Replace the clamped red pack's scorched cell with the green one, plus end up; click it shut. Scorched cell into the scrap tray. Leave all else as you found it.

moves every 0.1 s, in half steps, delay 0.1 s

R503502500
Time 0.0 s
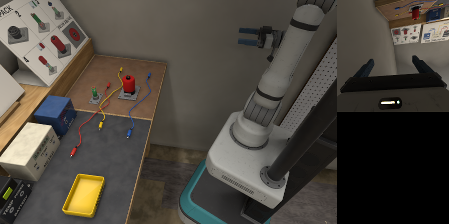C546 R584610474404507527473495404110e602542402

R498504499500498500500
R490506497500494497500
R476510491504488493500
R462514484505480488497
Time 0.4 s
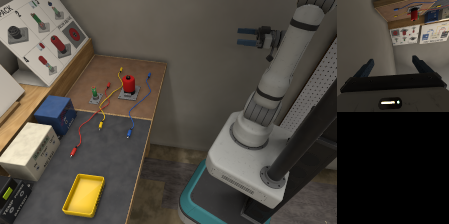C546 R582610473403509523476496403110e601542402

R444518474508472484500
R430524465512464479500
R423530455515456476500
R422534446517450473496
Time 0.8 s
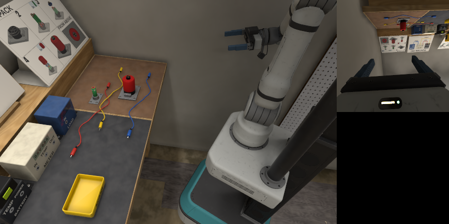C546 R566615466403524497504506400107e599542400

R428536443521448471500
R435536441526446472500
R445536444528446476500
R454536449531448479496
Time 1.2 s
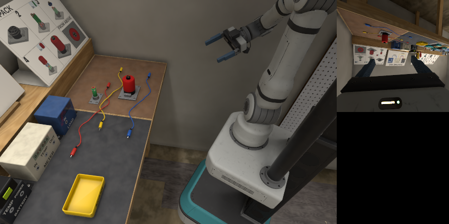C546 R551623453418546467545518413103e597542397

R460536457532448480500
R468536463534448481500
R473534473537450484500
R477530478539450488496
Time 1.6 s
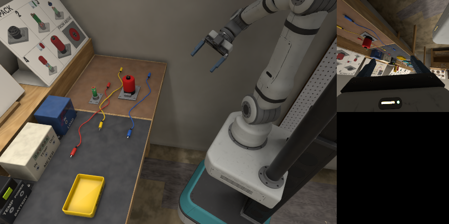C546 R542630446439565454575527439099e597542396

R477528487539450491500
R478528495539452491500
R465528502540452492500
R454526509541452495496
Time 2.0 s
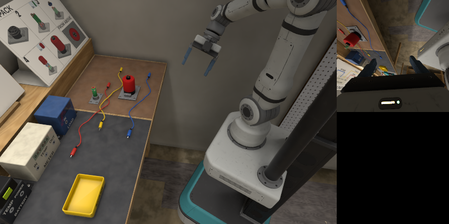C546 R534637444465585459594532486095e597542396

R447524514543452499500
R443520515543452502500
R432518516541452503500
R419516519540452505495
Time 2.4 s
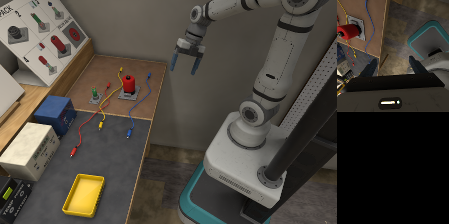C546 R520642447478595478591528531091e594542400

R412512515540452508500
R405508512541452510500
R396504507539452512500
R389502502538452513497
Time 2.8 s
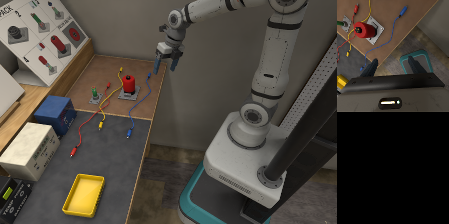C546 R498643450477597499570517569086e585543404

R393498495534456515500
R404496488530462514500
R421496486523468513500
R436496486517476511500
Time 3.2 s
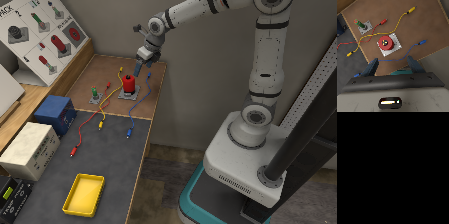C546 R478643449468594511548506588083e578544405

R458496491514484509500
R474498494508490506500
R488498498
R497500500502498501500
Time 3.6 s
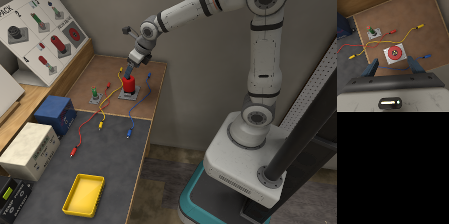C546 R469642447462591515537500593083e573546406

hold
hold
hold
hold
hold
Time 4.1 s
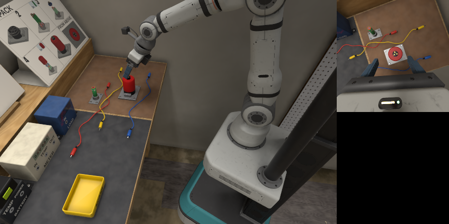C546 R469642447461591516537500593083e573546406

R506502502
R509502502
hold
hold
hold
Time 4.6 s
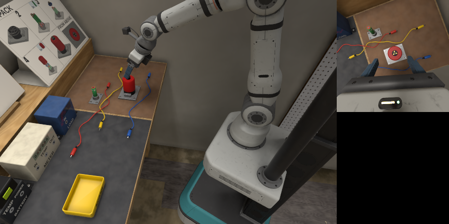C546 R470642447461591516537500593083e574545406

R502522507500502500496
R500544513500504500492
R494562516498504499500
R489568517498502499493
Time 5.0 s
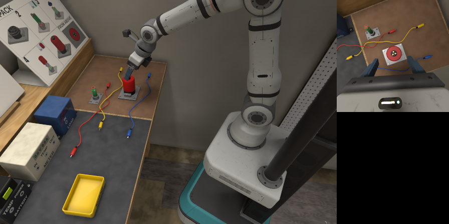C546 R469647448462591516538500593079e571546407

R487568515500502500500
R484560513
R487548510
R488536508
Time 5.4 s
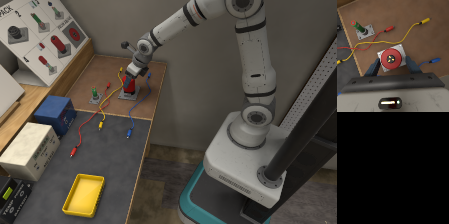C546 R466661451463591516539500592072e560550411

R496520505
R502506501
hold
R503500500500500500460
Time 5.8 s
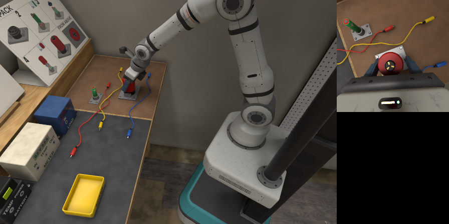C546 R464666452462591516539500592072e556552413

R502502501500500500460
R503500503499500502460
R504500501499500502460
R506500505500500500460
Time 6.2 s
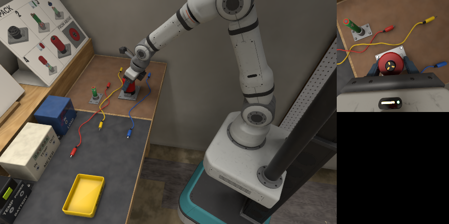C546 R463666451462591516539500592056e556553413

R508500506500500500490
R508500506500500500490
R508500506500500500490
hold
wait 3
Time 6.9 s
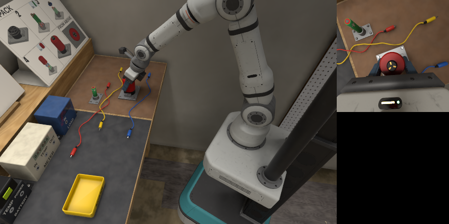C546 R463666451462591516539500592055e556553413

R506488505
R506472502
R507448501
R506440499
R503432500
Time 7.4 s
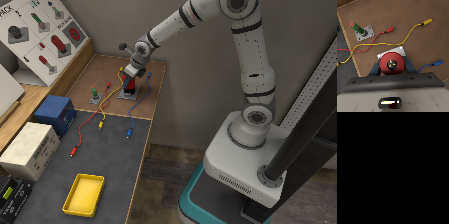C546 R464660451462591516539500592055e559551412

R503428505
R507434524499504502500
R509448549499508502500
R512470577500514500500
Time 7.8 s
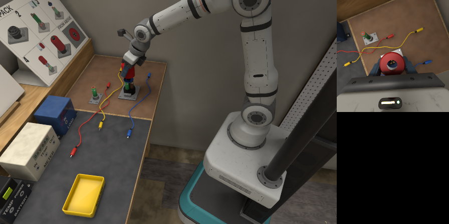C546 R464646453462591517540500591055e566548410

R515490595500518500500
R517506602500518500500
R518516601500518500500
R515542582502516501500
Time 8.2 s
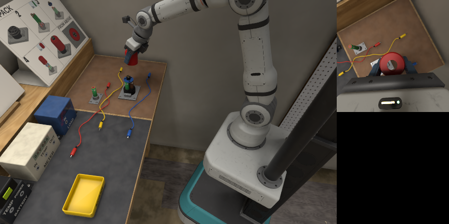C546 R467643475465591521552501585055e563551418

R510570560502510501500
R506590534
R504594511500502500500
R504578501
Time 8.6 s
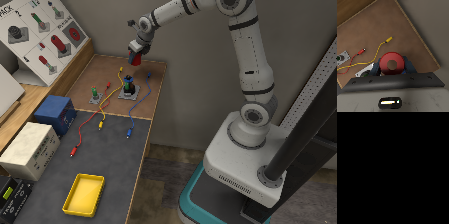C546 R468658486466591523557501582055e556556425

R504556498
R504530501
hold
hold
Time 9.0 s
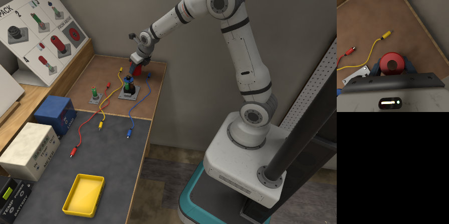C546 R468668486466591523558500582055e553558427

hold
R503514500
R503526500
R503528500
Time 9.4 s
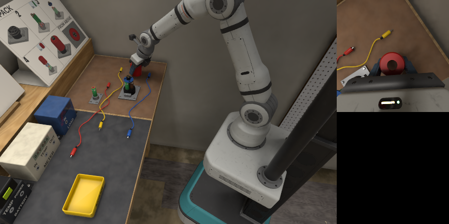C546 R468671486466591523558500582055e552559428

R504520501
R504510501
hold
R504506501500500500500
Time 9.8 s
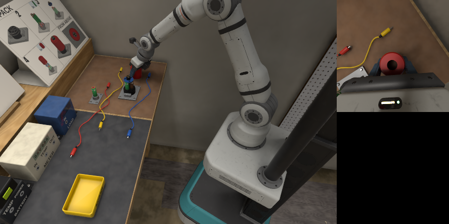C546 R468673485466591524558500582055e551560429

hold
hold
R504502501500500500500
hold
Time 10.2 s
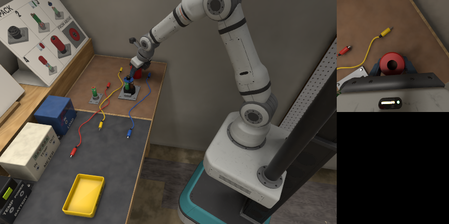C546 R468673485466591524558500582055e551560429

hold
hold
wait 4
R504500501500500500513
hold
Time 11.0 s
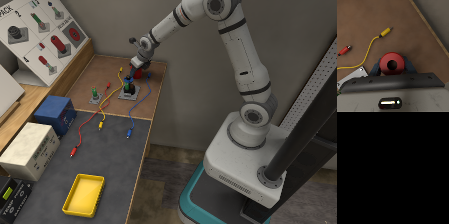C546 R468673485466591524558500582055e551560429

hold
R502500501
hold
hold
R503498500
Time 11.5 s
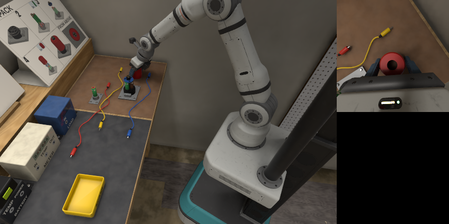C546 R468673485467591524558500582068e551560428

R504482501
R504462501499500502503
R504436501
R503418500498500499504
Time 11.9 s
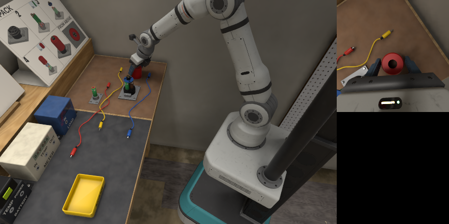C546 R468665485466591524558500582071e554557426

R502408488
R500412474500498500486
R499438445500490500500
R497466419500484500475
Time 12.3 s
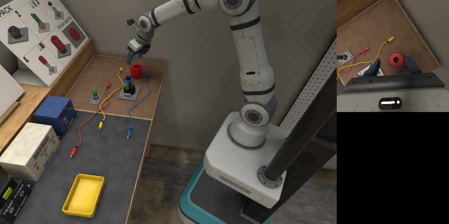C546 R468648481466591523557500582067e560553421

R492486406500480500500
R492498403499480502483
R494504410499482502500
R497508422500484500500
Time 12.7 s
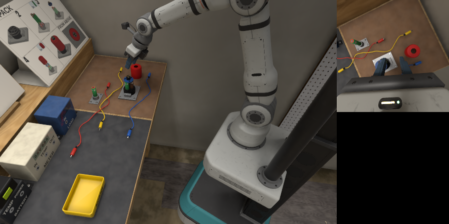C546 R466646461463591518545500590037e565549413

R499514448500490500500
R500516472
R502512488
hold
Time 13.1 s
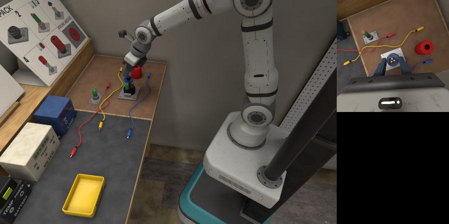C546 R465648451462591517539499592037e566548409

hold
hold
hold
R503512503500500500497
R503524503500500500494
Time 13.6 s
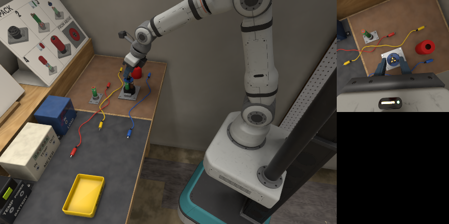C546 R465649451462591516539500592034e566548409

R503528503
R504522501
R504514501
hold
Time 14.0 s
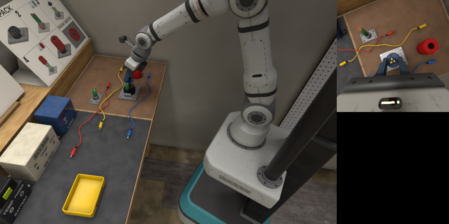C546 R465654451462591516539500592031e564549410

R503500500
R503498500499500502480
hold
hold
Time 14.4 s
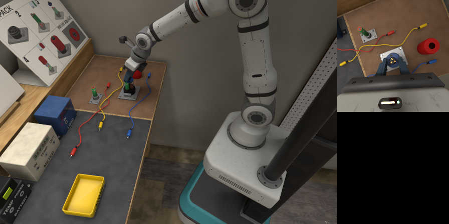C546 R465654451462591516539500592031e564549410

hold
hold
hold
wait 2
R504488501
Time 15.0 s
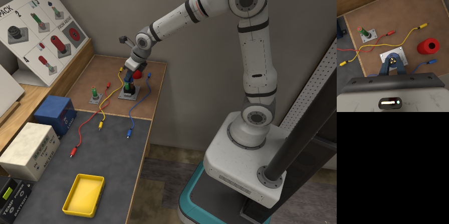C546 R465654451462591516539500592019e564549410

R506474499
R503462487500496500500
R497460469500492500500
R488474439500486500500
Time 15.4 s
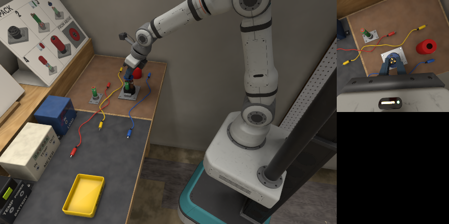C546 R465648449462591515537500593019e567547408

R483496414500482500500
R484528409500480500500
R487552422500482500500
R493578452497490500500
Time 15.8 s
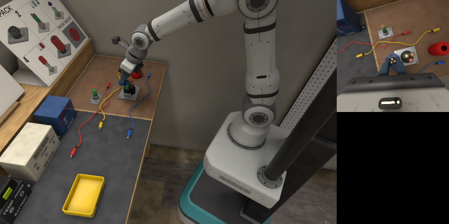C546 R461648433461591512527499596019e567547404

R498590480
R503580497
R503558500
R504530501
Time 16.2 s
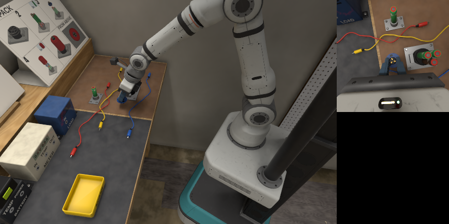C546 R459667427460591509522501597019e556552405

R504510501
hold
hold
R502508501
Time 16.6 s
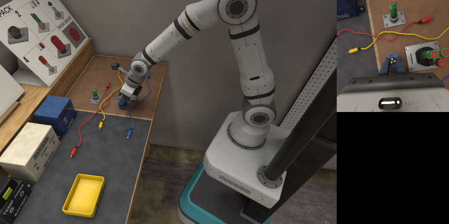C546 R460669427460591509522501597019e555552405

R502514501
R502516501
R504512501
R504506501
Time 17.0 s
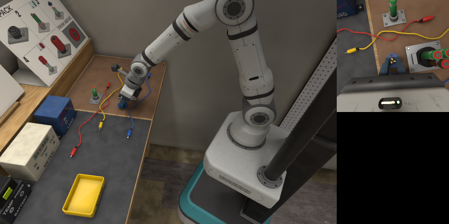C546 R459671427460591509522501597019e553553406

hold
hold
R503502500500500500500
hold
hold
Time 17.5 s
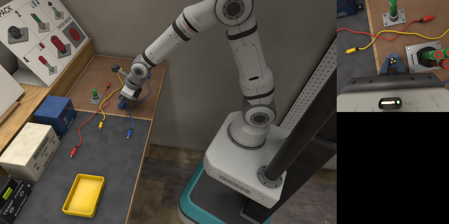C546 R459672427460591509522500597019e553553406

hold
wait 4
R503500500500500500510
hold
hold
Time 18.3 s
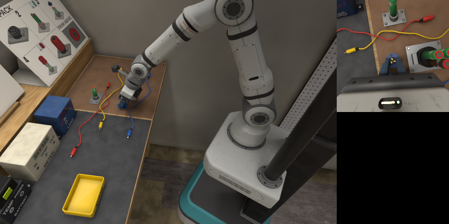C546 R459672427460591509522500597019e553553406

hold
hold
hold
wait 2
R504482501
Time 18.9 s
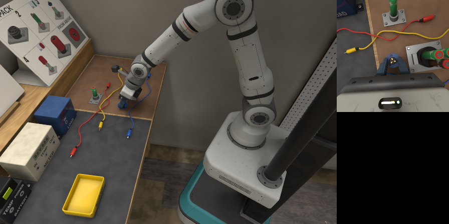C546 R459672427460591509522500597029e553553406

R504458501500500500503
R506430502
R506414508500498500504
R517420530500496500500
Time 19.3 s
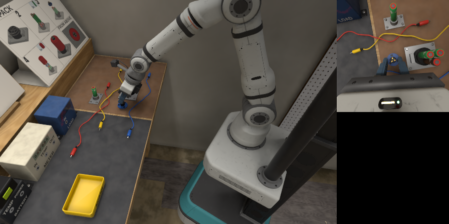C546 R460660427460591509522500597033e562549404

R529440555500494500500
R537472577500490500500
R541500586500490500500
R533520576500492500500
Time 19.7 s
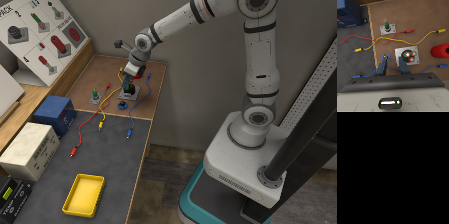C546 R466650440459591507516500599033e568547408

R521530559500492500497
R512538533
R505540512
R503536503
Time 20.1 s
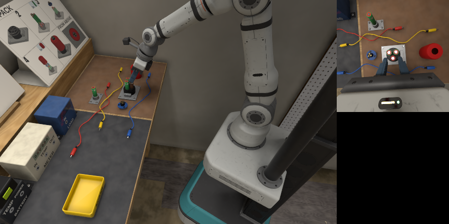C546 R469656450459591504512501599030e566548412

R503532500
R503520500
hold
R504500501
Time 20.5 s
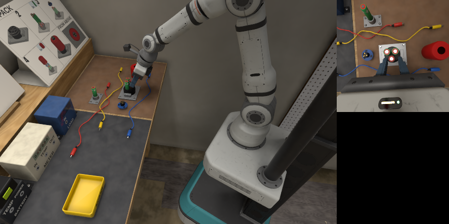C546 R469662450459591505512500599030e563550413

R504500501500500500470
hold
hold
hold
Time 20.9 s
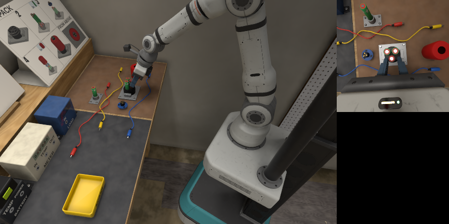C546 R469662450460591505512500599018e563550413

hold
hold
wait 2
R503484503
R504466501
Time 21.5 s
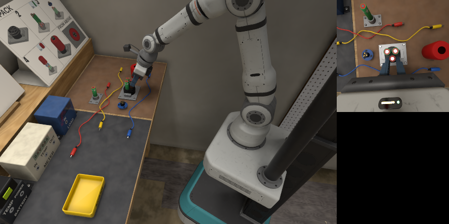C546 R469661450460591505512500599017e563550413

R507454501
R511448499
R514436496
R514428483500498500500
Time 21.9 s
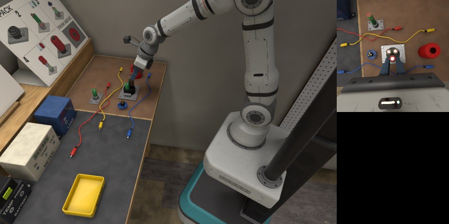C546 R471649450460591505512500599017e570547410

R510442454505488494500
R501464426507476488500
R494486407508470484500
R490500399508470484500
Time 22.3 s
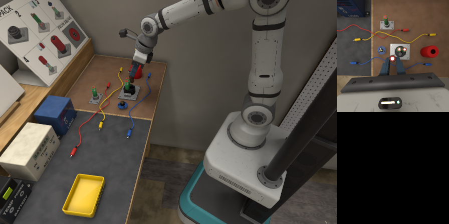C546 R471640438465593504501496600017e575545405

R490508396508470484500
R490508396508470484500
R492508397508470484500
R492508397508470484500
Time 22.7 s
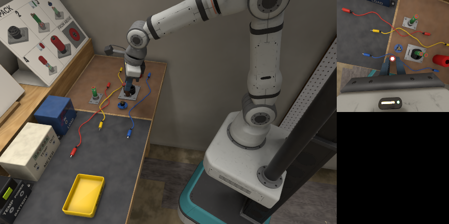C546 R467642413478597505474489596017e570546399

R490508399508470484500
R490508399508470484500
R490506399508470484500
R490506399508470484500
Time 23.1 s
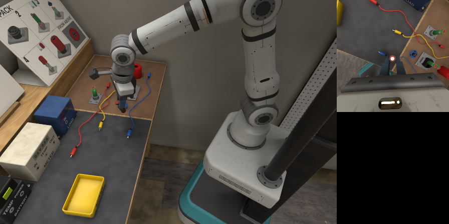C546 R464643391489599508452487587017e562549393

R490506399508470484500
R489508400508470484500
R489508400508470484500
R489506400508470484500
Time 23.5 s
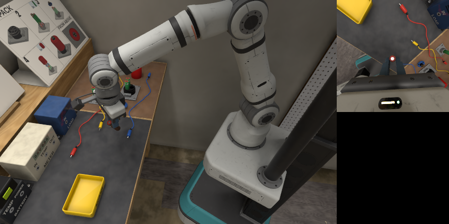C546 R461644369499599514432489573017e551555383

R490506399508470484500
R490506399507470485500
R491506401508470484500
R491508404508470484500
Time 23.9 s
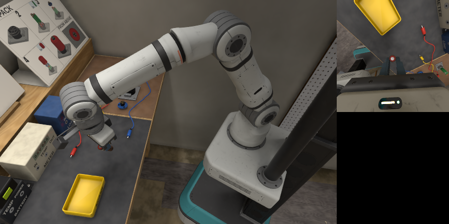C546 R458645349507598520418494557017e543561373

R491520417509474486500
R494530435506478489500
R498536459504486493500
R501534480
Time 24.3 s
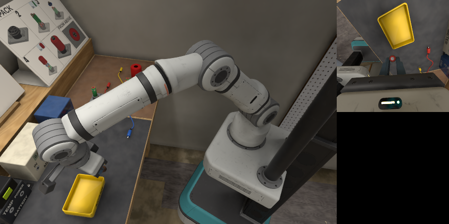C546 R455650332513595528409500541017e533574361

R502522494
hold
hold
hold
R485508493499500502509
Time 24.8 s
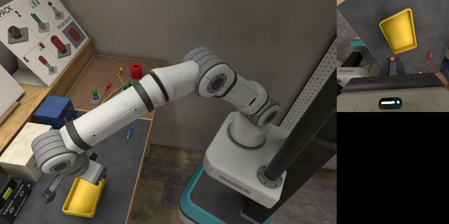C546 R455654331513595528408501540017e531577358

R469518485
R473540486
R492556494
R501550496
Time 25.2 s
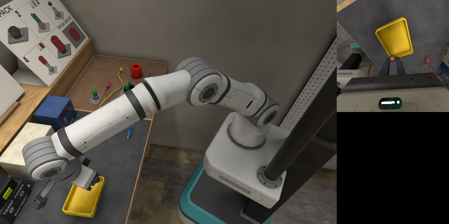C546 R450658328513595528408501540017e527583356

R501538493
R499530489
R499524486
R499524486
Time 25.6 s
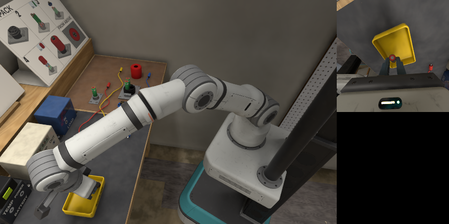C546 R449667326512595528408500540018e525587354

R497522487
R499524489
R500522490
R501514496
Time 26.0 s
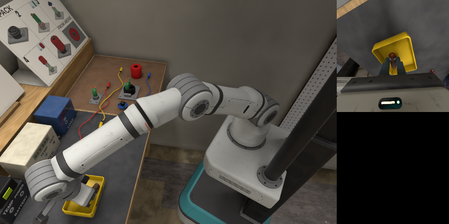C546 R447673323513595528408500540018e522593351

hold
R504506501
hold
R504500501
hold
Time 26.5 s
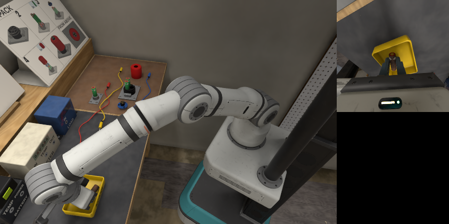C546 R447673323512595528408500540018e522593351

hold
hold
R505502504500500500511
hold
hold
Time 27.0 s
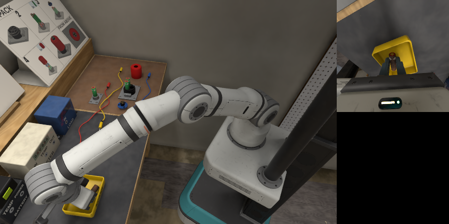C546 R447673323512595528408500540019e522593351

R504500501
hold
hold
R504478501
R504452501502500501503
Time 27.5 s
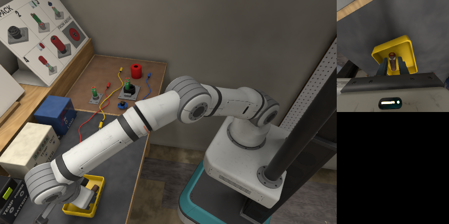C546 R447672323513595528408501540029e522593351

R506424505
R506410515499502502504
R500418541496514507500
R494440570494526513500
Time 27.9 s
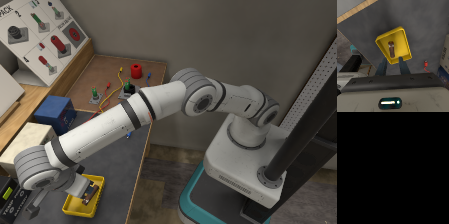C546 R447656325512596527409499542033e525588353

R490470590492532516500
R487490601490534518500
R487500604489536520500
R487502606491536521500
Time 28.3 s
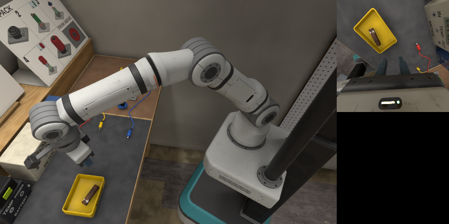C546 R443651348504598518425491566033e531572369

R487502606492536519500
R486502605490536518500
R486500605489534520500
R487500606491534521500
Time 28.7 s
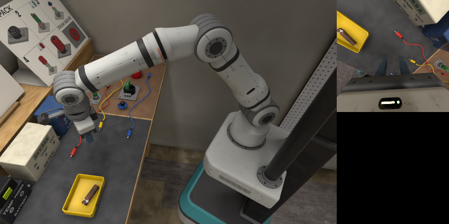C546 R440651368495599512444488582033e535566379

R487500606492536519500
R486500608492536519500
R486500608492536519500
R486498608491536521500
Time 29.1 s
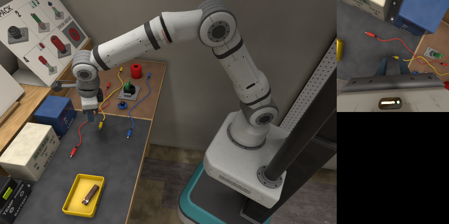C546 R437651391483598508470487595033e539561390

R486500608491534521500
R486500608492534519500
R486500608492536519500
R487500606491536521500
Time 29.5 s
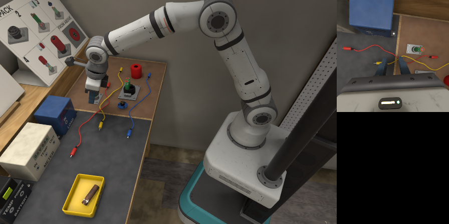C546 R433651415470595507498492600033e542559400

R488502602492534519500
R489504592492532516500
R492512563495520512500
R498518534498508506500
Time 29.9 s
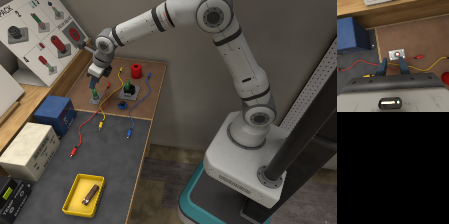C546 R430652437460591510523500597033e541560409

hold
R503504503
hold
hold
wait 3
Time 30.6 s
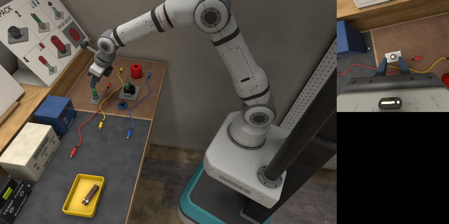C546 R430654438459591510524500597033e541561410

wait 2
R500516500
R496530502500502500500
R495538503
R499536502502500501497
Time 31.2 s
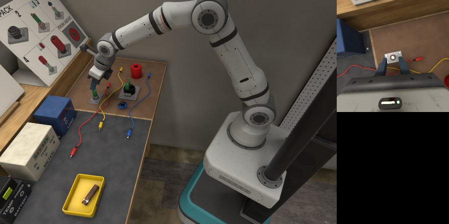C546 R429658438459591510525500597033e539562410

R503532500
R503524500
R503516500
hold
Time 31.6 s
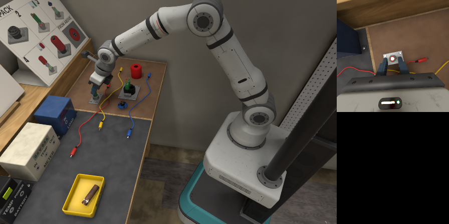C546 R429664438459591511525500597030e536564411

R504500501
R504498501499500502471
hold
hold
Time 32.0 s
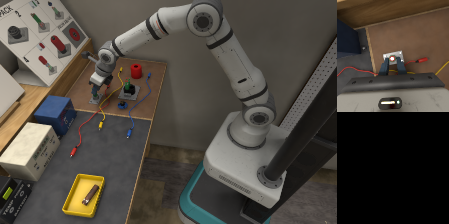C546 R429665438459590510525500597018e536564411

hold
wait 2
R504482501
R506462499
R506446499500500500500
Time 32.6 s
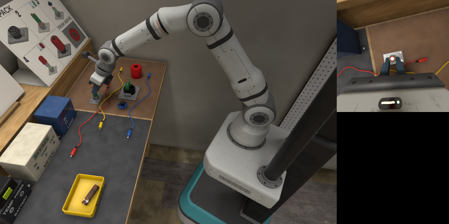C546 R429662438459590510525500597017e538563411

R507436501
R517426504
R535418508
R563434515500496500500
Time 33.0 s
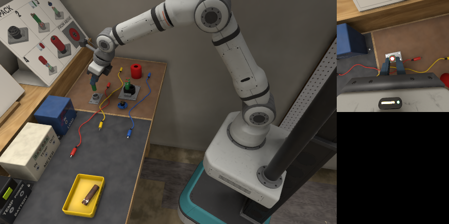C546 R430650438459591510525500597017e542560410

R582458521500492500500
R592482527500490500500
R596494528500492500500
R596500528500492500500
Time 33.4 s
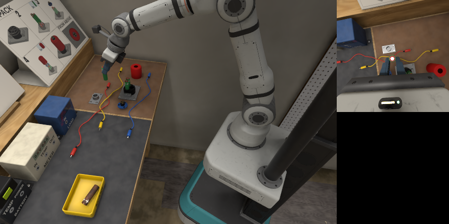C546 R446639442458590509520500598017e557551409

R595504526500492500500
R586516524500494497500
R570530522500494497500
R541548516
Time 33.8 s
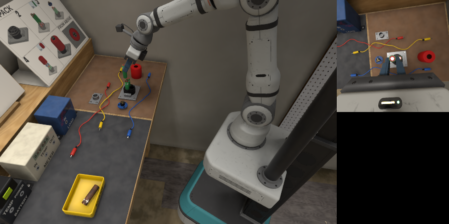C546 R466641448458590506514500599017e571546408

R515558510
R502554504
R499542502
R502520501
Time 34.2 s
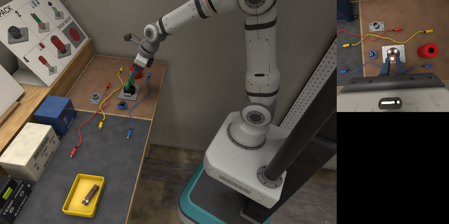C546 R470652450459591505513500599017e569547410

hold
hold
R503502500
R502506501
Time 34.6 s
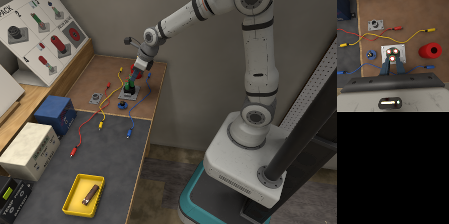C546 R470654450458591505513500599017e568548411

R500510503
R502510501
R503512500
R504512501
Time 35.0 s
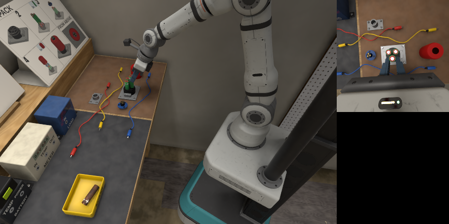C546 R469656450458591505513500599017e566548412

R503512503
R504512501
R504512501
R504512501
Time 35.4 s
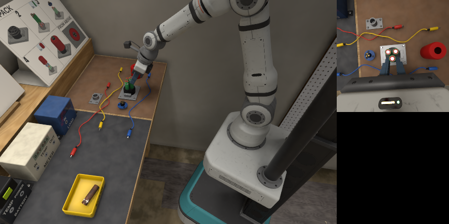C546 R469659450458591505513500599017e565549412

R504512501
R504512501
R504512501
R504512501
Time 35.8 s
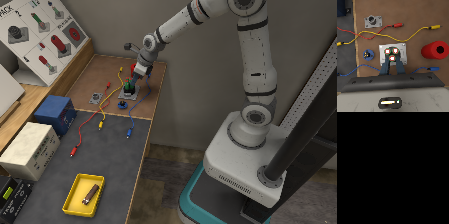C546 R469661450458591505513500599017e564549413

R504508501
hold
R504504501500500500500
hold
R504502501
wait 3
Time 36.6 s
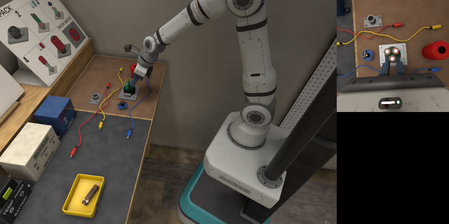C546 R469662450458591505513500599017e563550413

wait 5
R504502501500500500510
hold
hold
hold
hold
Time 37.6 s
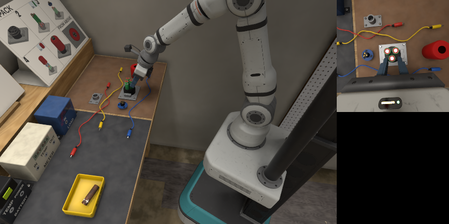C546 R469662450458591505513500599027e563550413

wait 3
R504482501500500500503
R503462497500500500505
R497446485500502500500
R488446467500504500507
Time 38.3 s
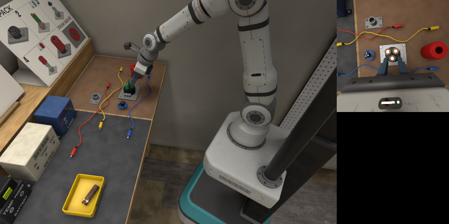C546 R469657449458591506513500599031e567548411

R477470442500506500500
R472498425498508499500
R468516422498510499500
R472526430498510499500
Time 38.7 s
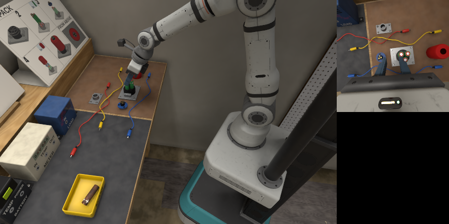C546 R463652436459591508518500598034e566548405

R484538450
R493546474499502502503
R499542492
R501530498
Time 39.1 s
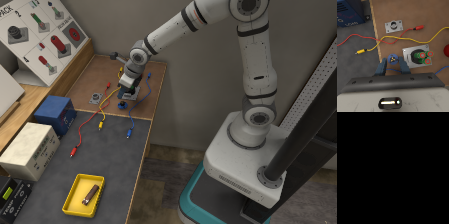C546 R460659427460591509522500598034e561549404

R504516501
hold
hold
hold
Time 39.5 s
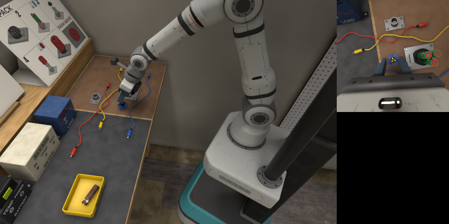C546 R459663427460591509522500598037e558550405

R503500500
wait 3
R502518501500500500496
R502536501500500500494
R502542501
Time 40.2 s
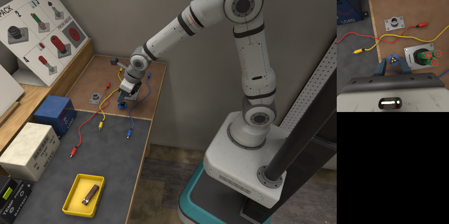C546 R459666427460591509522500598037e556552405

R502534501
R504520501
hold
hold
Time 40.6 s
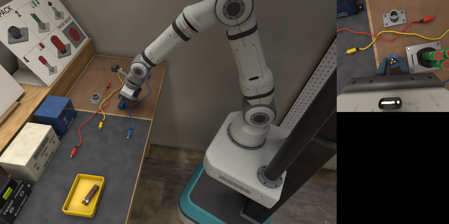C546 R459672427460591509522500598031e553553406

R503500500500500500480
hold
hold
hold
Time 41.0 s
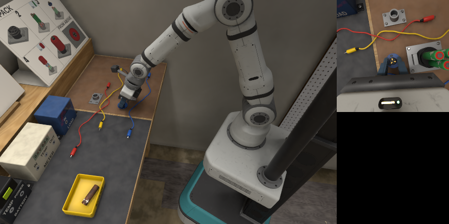C546 R459672427460591509522500598020e553553406

hold
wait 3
R504478501
R504452501
R504426501
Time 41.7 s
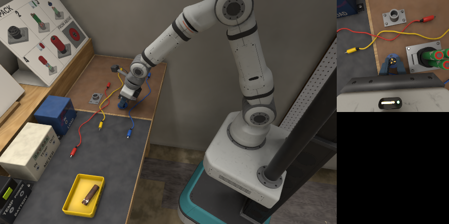C546 R459668427460591509522500598019e556551405

R503412503
R506410521500504500500
R513420544500508500500
R518448572500516500500
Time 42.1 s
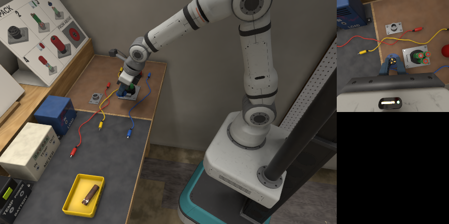C546 R460650430460591510524500597019e566547404

R523478589500522500500
R521500585500520500500
R518512567500516500500
R511524540502510501500
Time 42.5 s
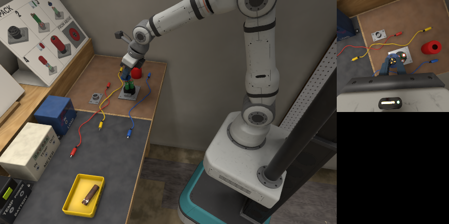C546 R464646447462591515537500593019e567548408

R508530519
R506520505
R504506501500500500500
R503500500
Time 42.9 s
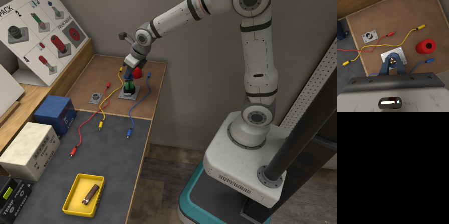C546 R465650451462591517540500592019e565548409

hold
hold
hold
R504508501
R504516501
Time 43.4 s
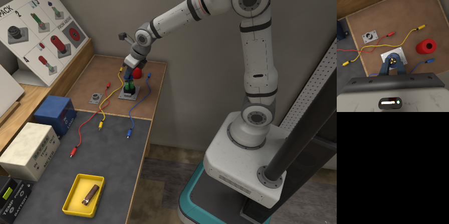C546 R465650451462591517540500592019e565548409

R503518503
R502516501
R504512501
hold
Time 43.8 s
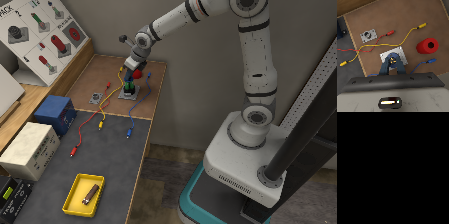C546 R465654451462591516540500592019e564549410

hold
hold
R503502500500500500510
hold
hold
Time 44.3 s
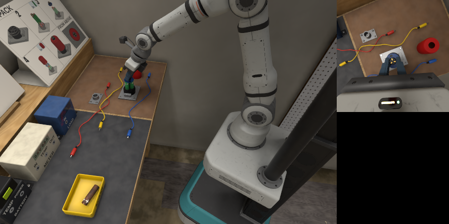C546 R465654451462591517540500592019e564549410

hold
hold
hold
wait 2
R504478501500500500503
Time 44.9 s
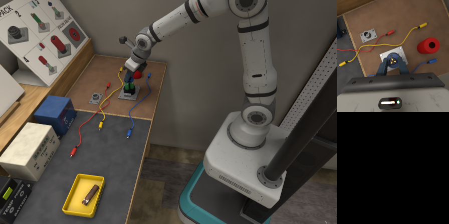C546 R465654451462591517540500592029e563549410

R505460507500502500516
R507460532499506502500
R507472563499510502524
R510490586500514500500
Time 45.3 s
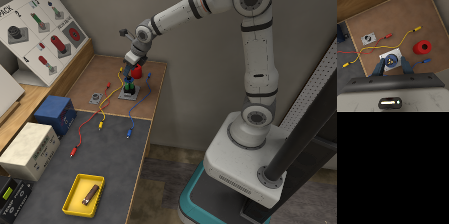C546 R465646457463591518544500590053e566548411

R512502595500516500521
R511510600500516500500
R511514597500516500514
R510526576500514500500
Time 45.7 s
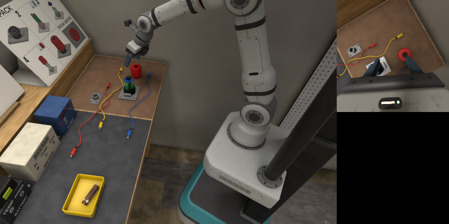C546 R467647476465591521553500585079e563550417

R508536553500510500500
R506536531
R504528511
R504516501
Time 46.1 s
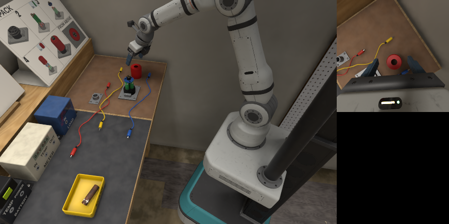C546 R468654486467591523558501582083e558554423

hold
hold
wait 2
R503522503502500501496
R503544503502500501491
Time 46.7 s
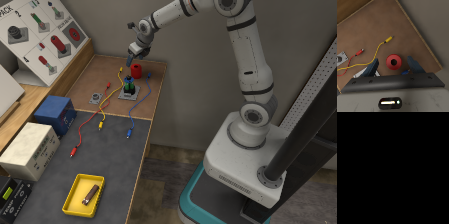C546 R468656486466591524558500582083e557555424

R503560503
R504562501500502500495
R504554501
R504542501
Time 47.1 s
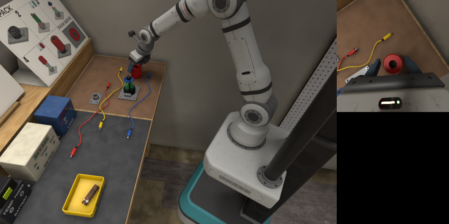C546 R468667486466591524558500581071e553558427

R504524501
hold
hold
R504500501500500500460
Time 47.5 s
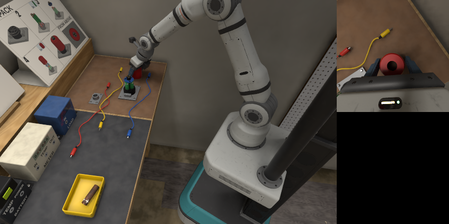C546 R468672486466591524559500581071e551560428

R504500501500500500460
R503500500500500500460
R502500501500500500460
R502500501500500500460
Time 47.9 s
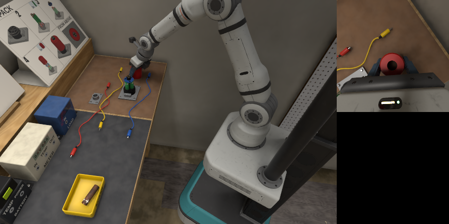C546 R468672486467591525559500581056e551560428

R504500501499500502490
R504500501499498502490
R504500501500500500490
R502502501500500500500
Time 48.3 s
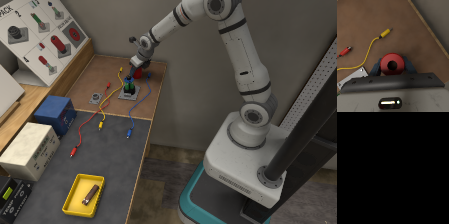C546 R468672486466591524558500581055e551560428

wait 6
R503502503
hold
hold
hold
R504480501
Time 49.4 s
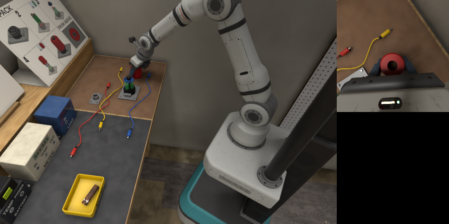C546 R468672486467591524558500581055e551560429

R504452501
R503422500
R503406497
R502400488
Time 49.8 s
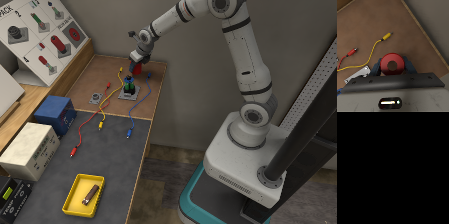C546 R468660486466591524558500581055e557555424

R500404472500498500500
R494432441500490500500
R490462411500480500500
R487486396500478500500
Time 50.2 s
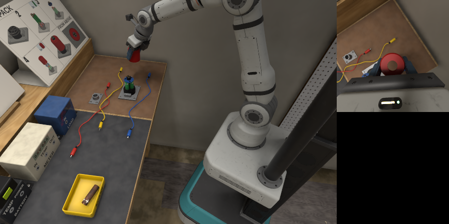C546 R467643479466591523556500583055e563551418

R489498395497480500500
R490510409497482500500
R493520430499486502500
R496528458499492502500
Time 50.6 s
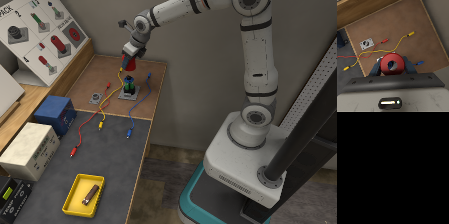C546 R464642457463591518543500590055e566548410

R500532482
R504524495
hold
hold
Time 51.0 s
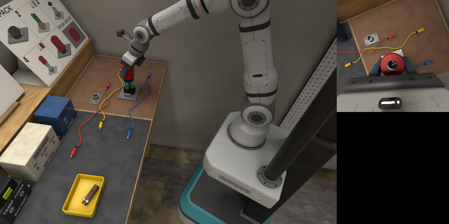C546 R463648451462591516540500592055e565549409

hold
R502514501
R502528501
R503538503
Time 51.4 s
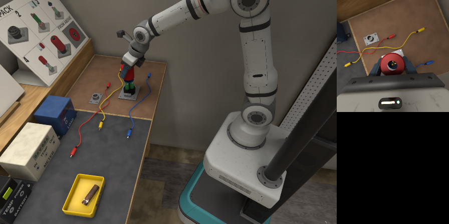C546 R463649451462591516540500592055e564549410

R504540501
R504544501
R503544500
R504534501
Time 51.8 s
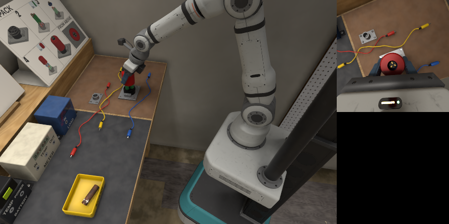C546 R463659451462591516540500592055e559551412

R504524501
R503518503
R502518501
R503516500
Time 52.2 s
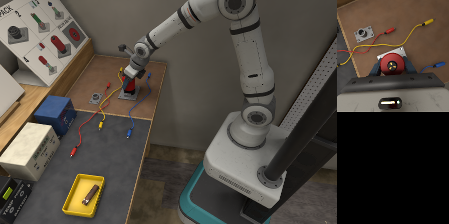C546 R463664451462591516539500592055e556552413

R504516501
R504522501500500500500
R504528501
hold
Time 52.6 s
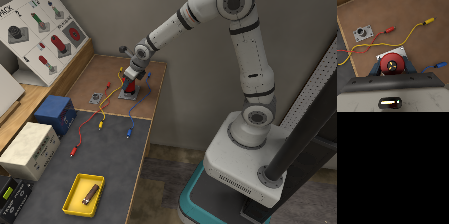C546 R463665451462591517540499592055e556553413

hold
R503518503
R503510503
R503504503
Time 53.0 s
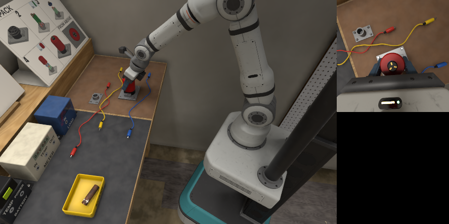C546 R463665451462591517540499592055e556553413

R503498503
R503496503
hold
hold
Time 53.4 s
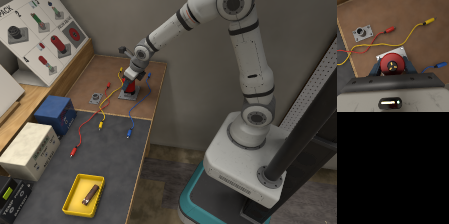C546 R463665451462591517539499592055e556552413

R503498503
R503500503498500499515
R503502503
hold
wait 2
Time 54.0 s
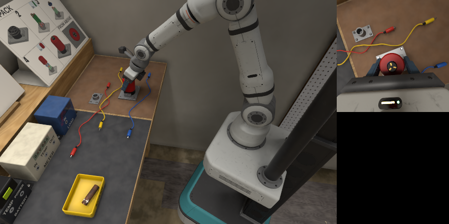C546 R463666452462591517540499592070e556553413

hold
R504498498499500502505
R511482496
R519462495500500500511
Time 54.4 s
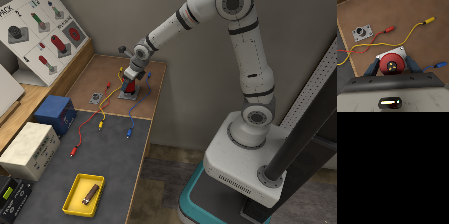C546 R463665451462591516540500592075e558552412

R529440490
R534426487500500500512
R537422487
R533428488500498500505
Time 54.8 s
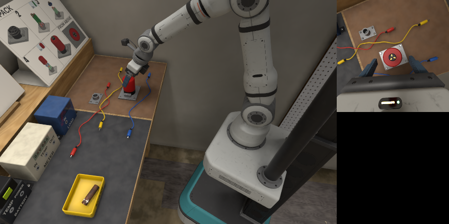C546 R468653449462591517540500592095e566548409

R525446492
R518464494
R511484499
R506496499
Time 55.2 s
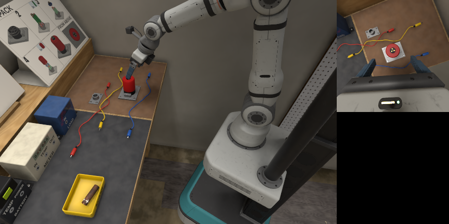C546 R473641447462591517539499592100e577545404

hold
hold
hold
hold
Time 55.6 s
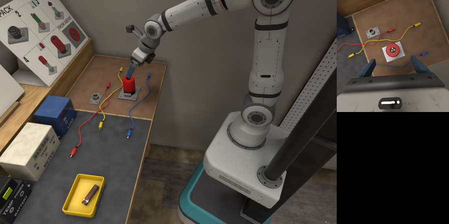C546 R473640447462591517539499592100e577545404

hold
hold
hold
hold
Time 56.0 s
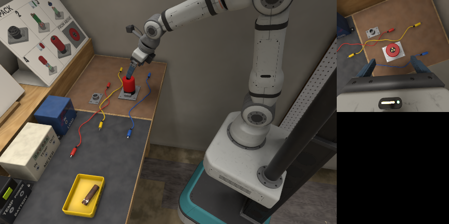C546 R473640447462591517539499592100e577545404

done
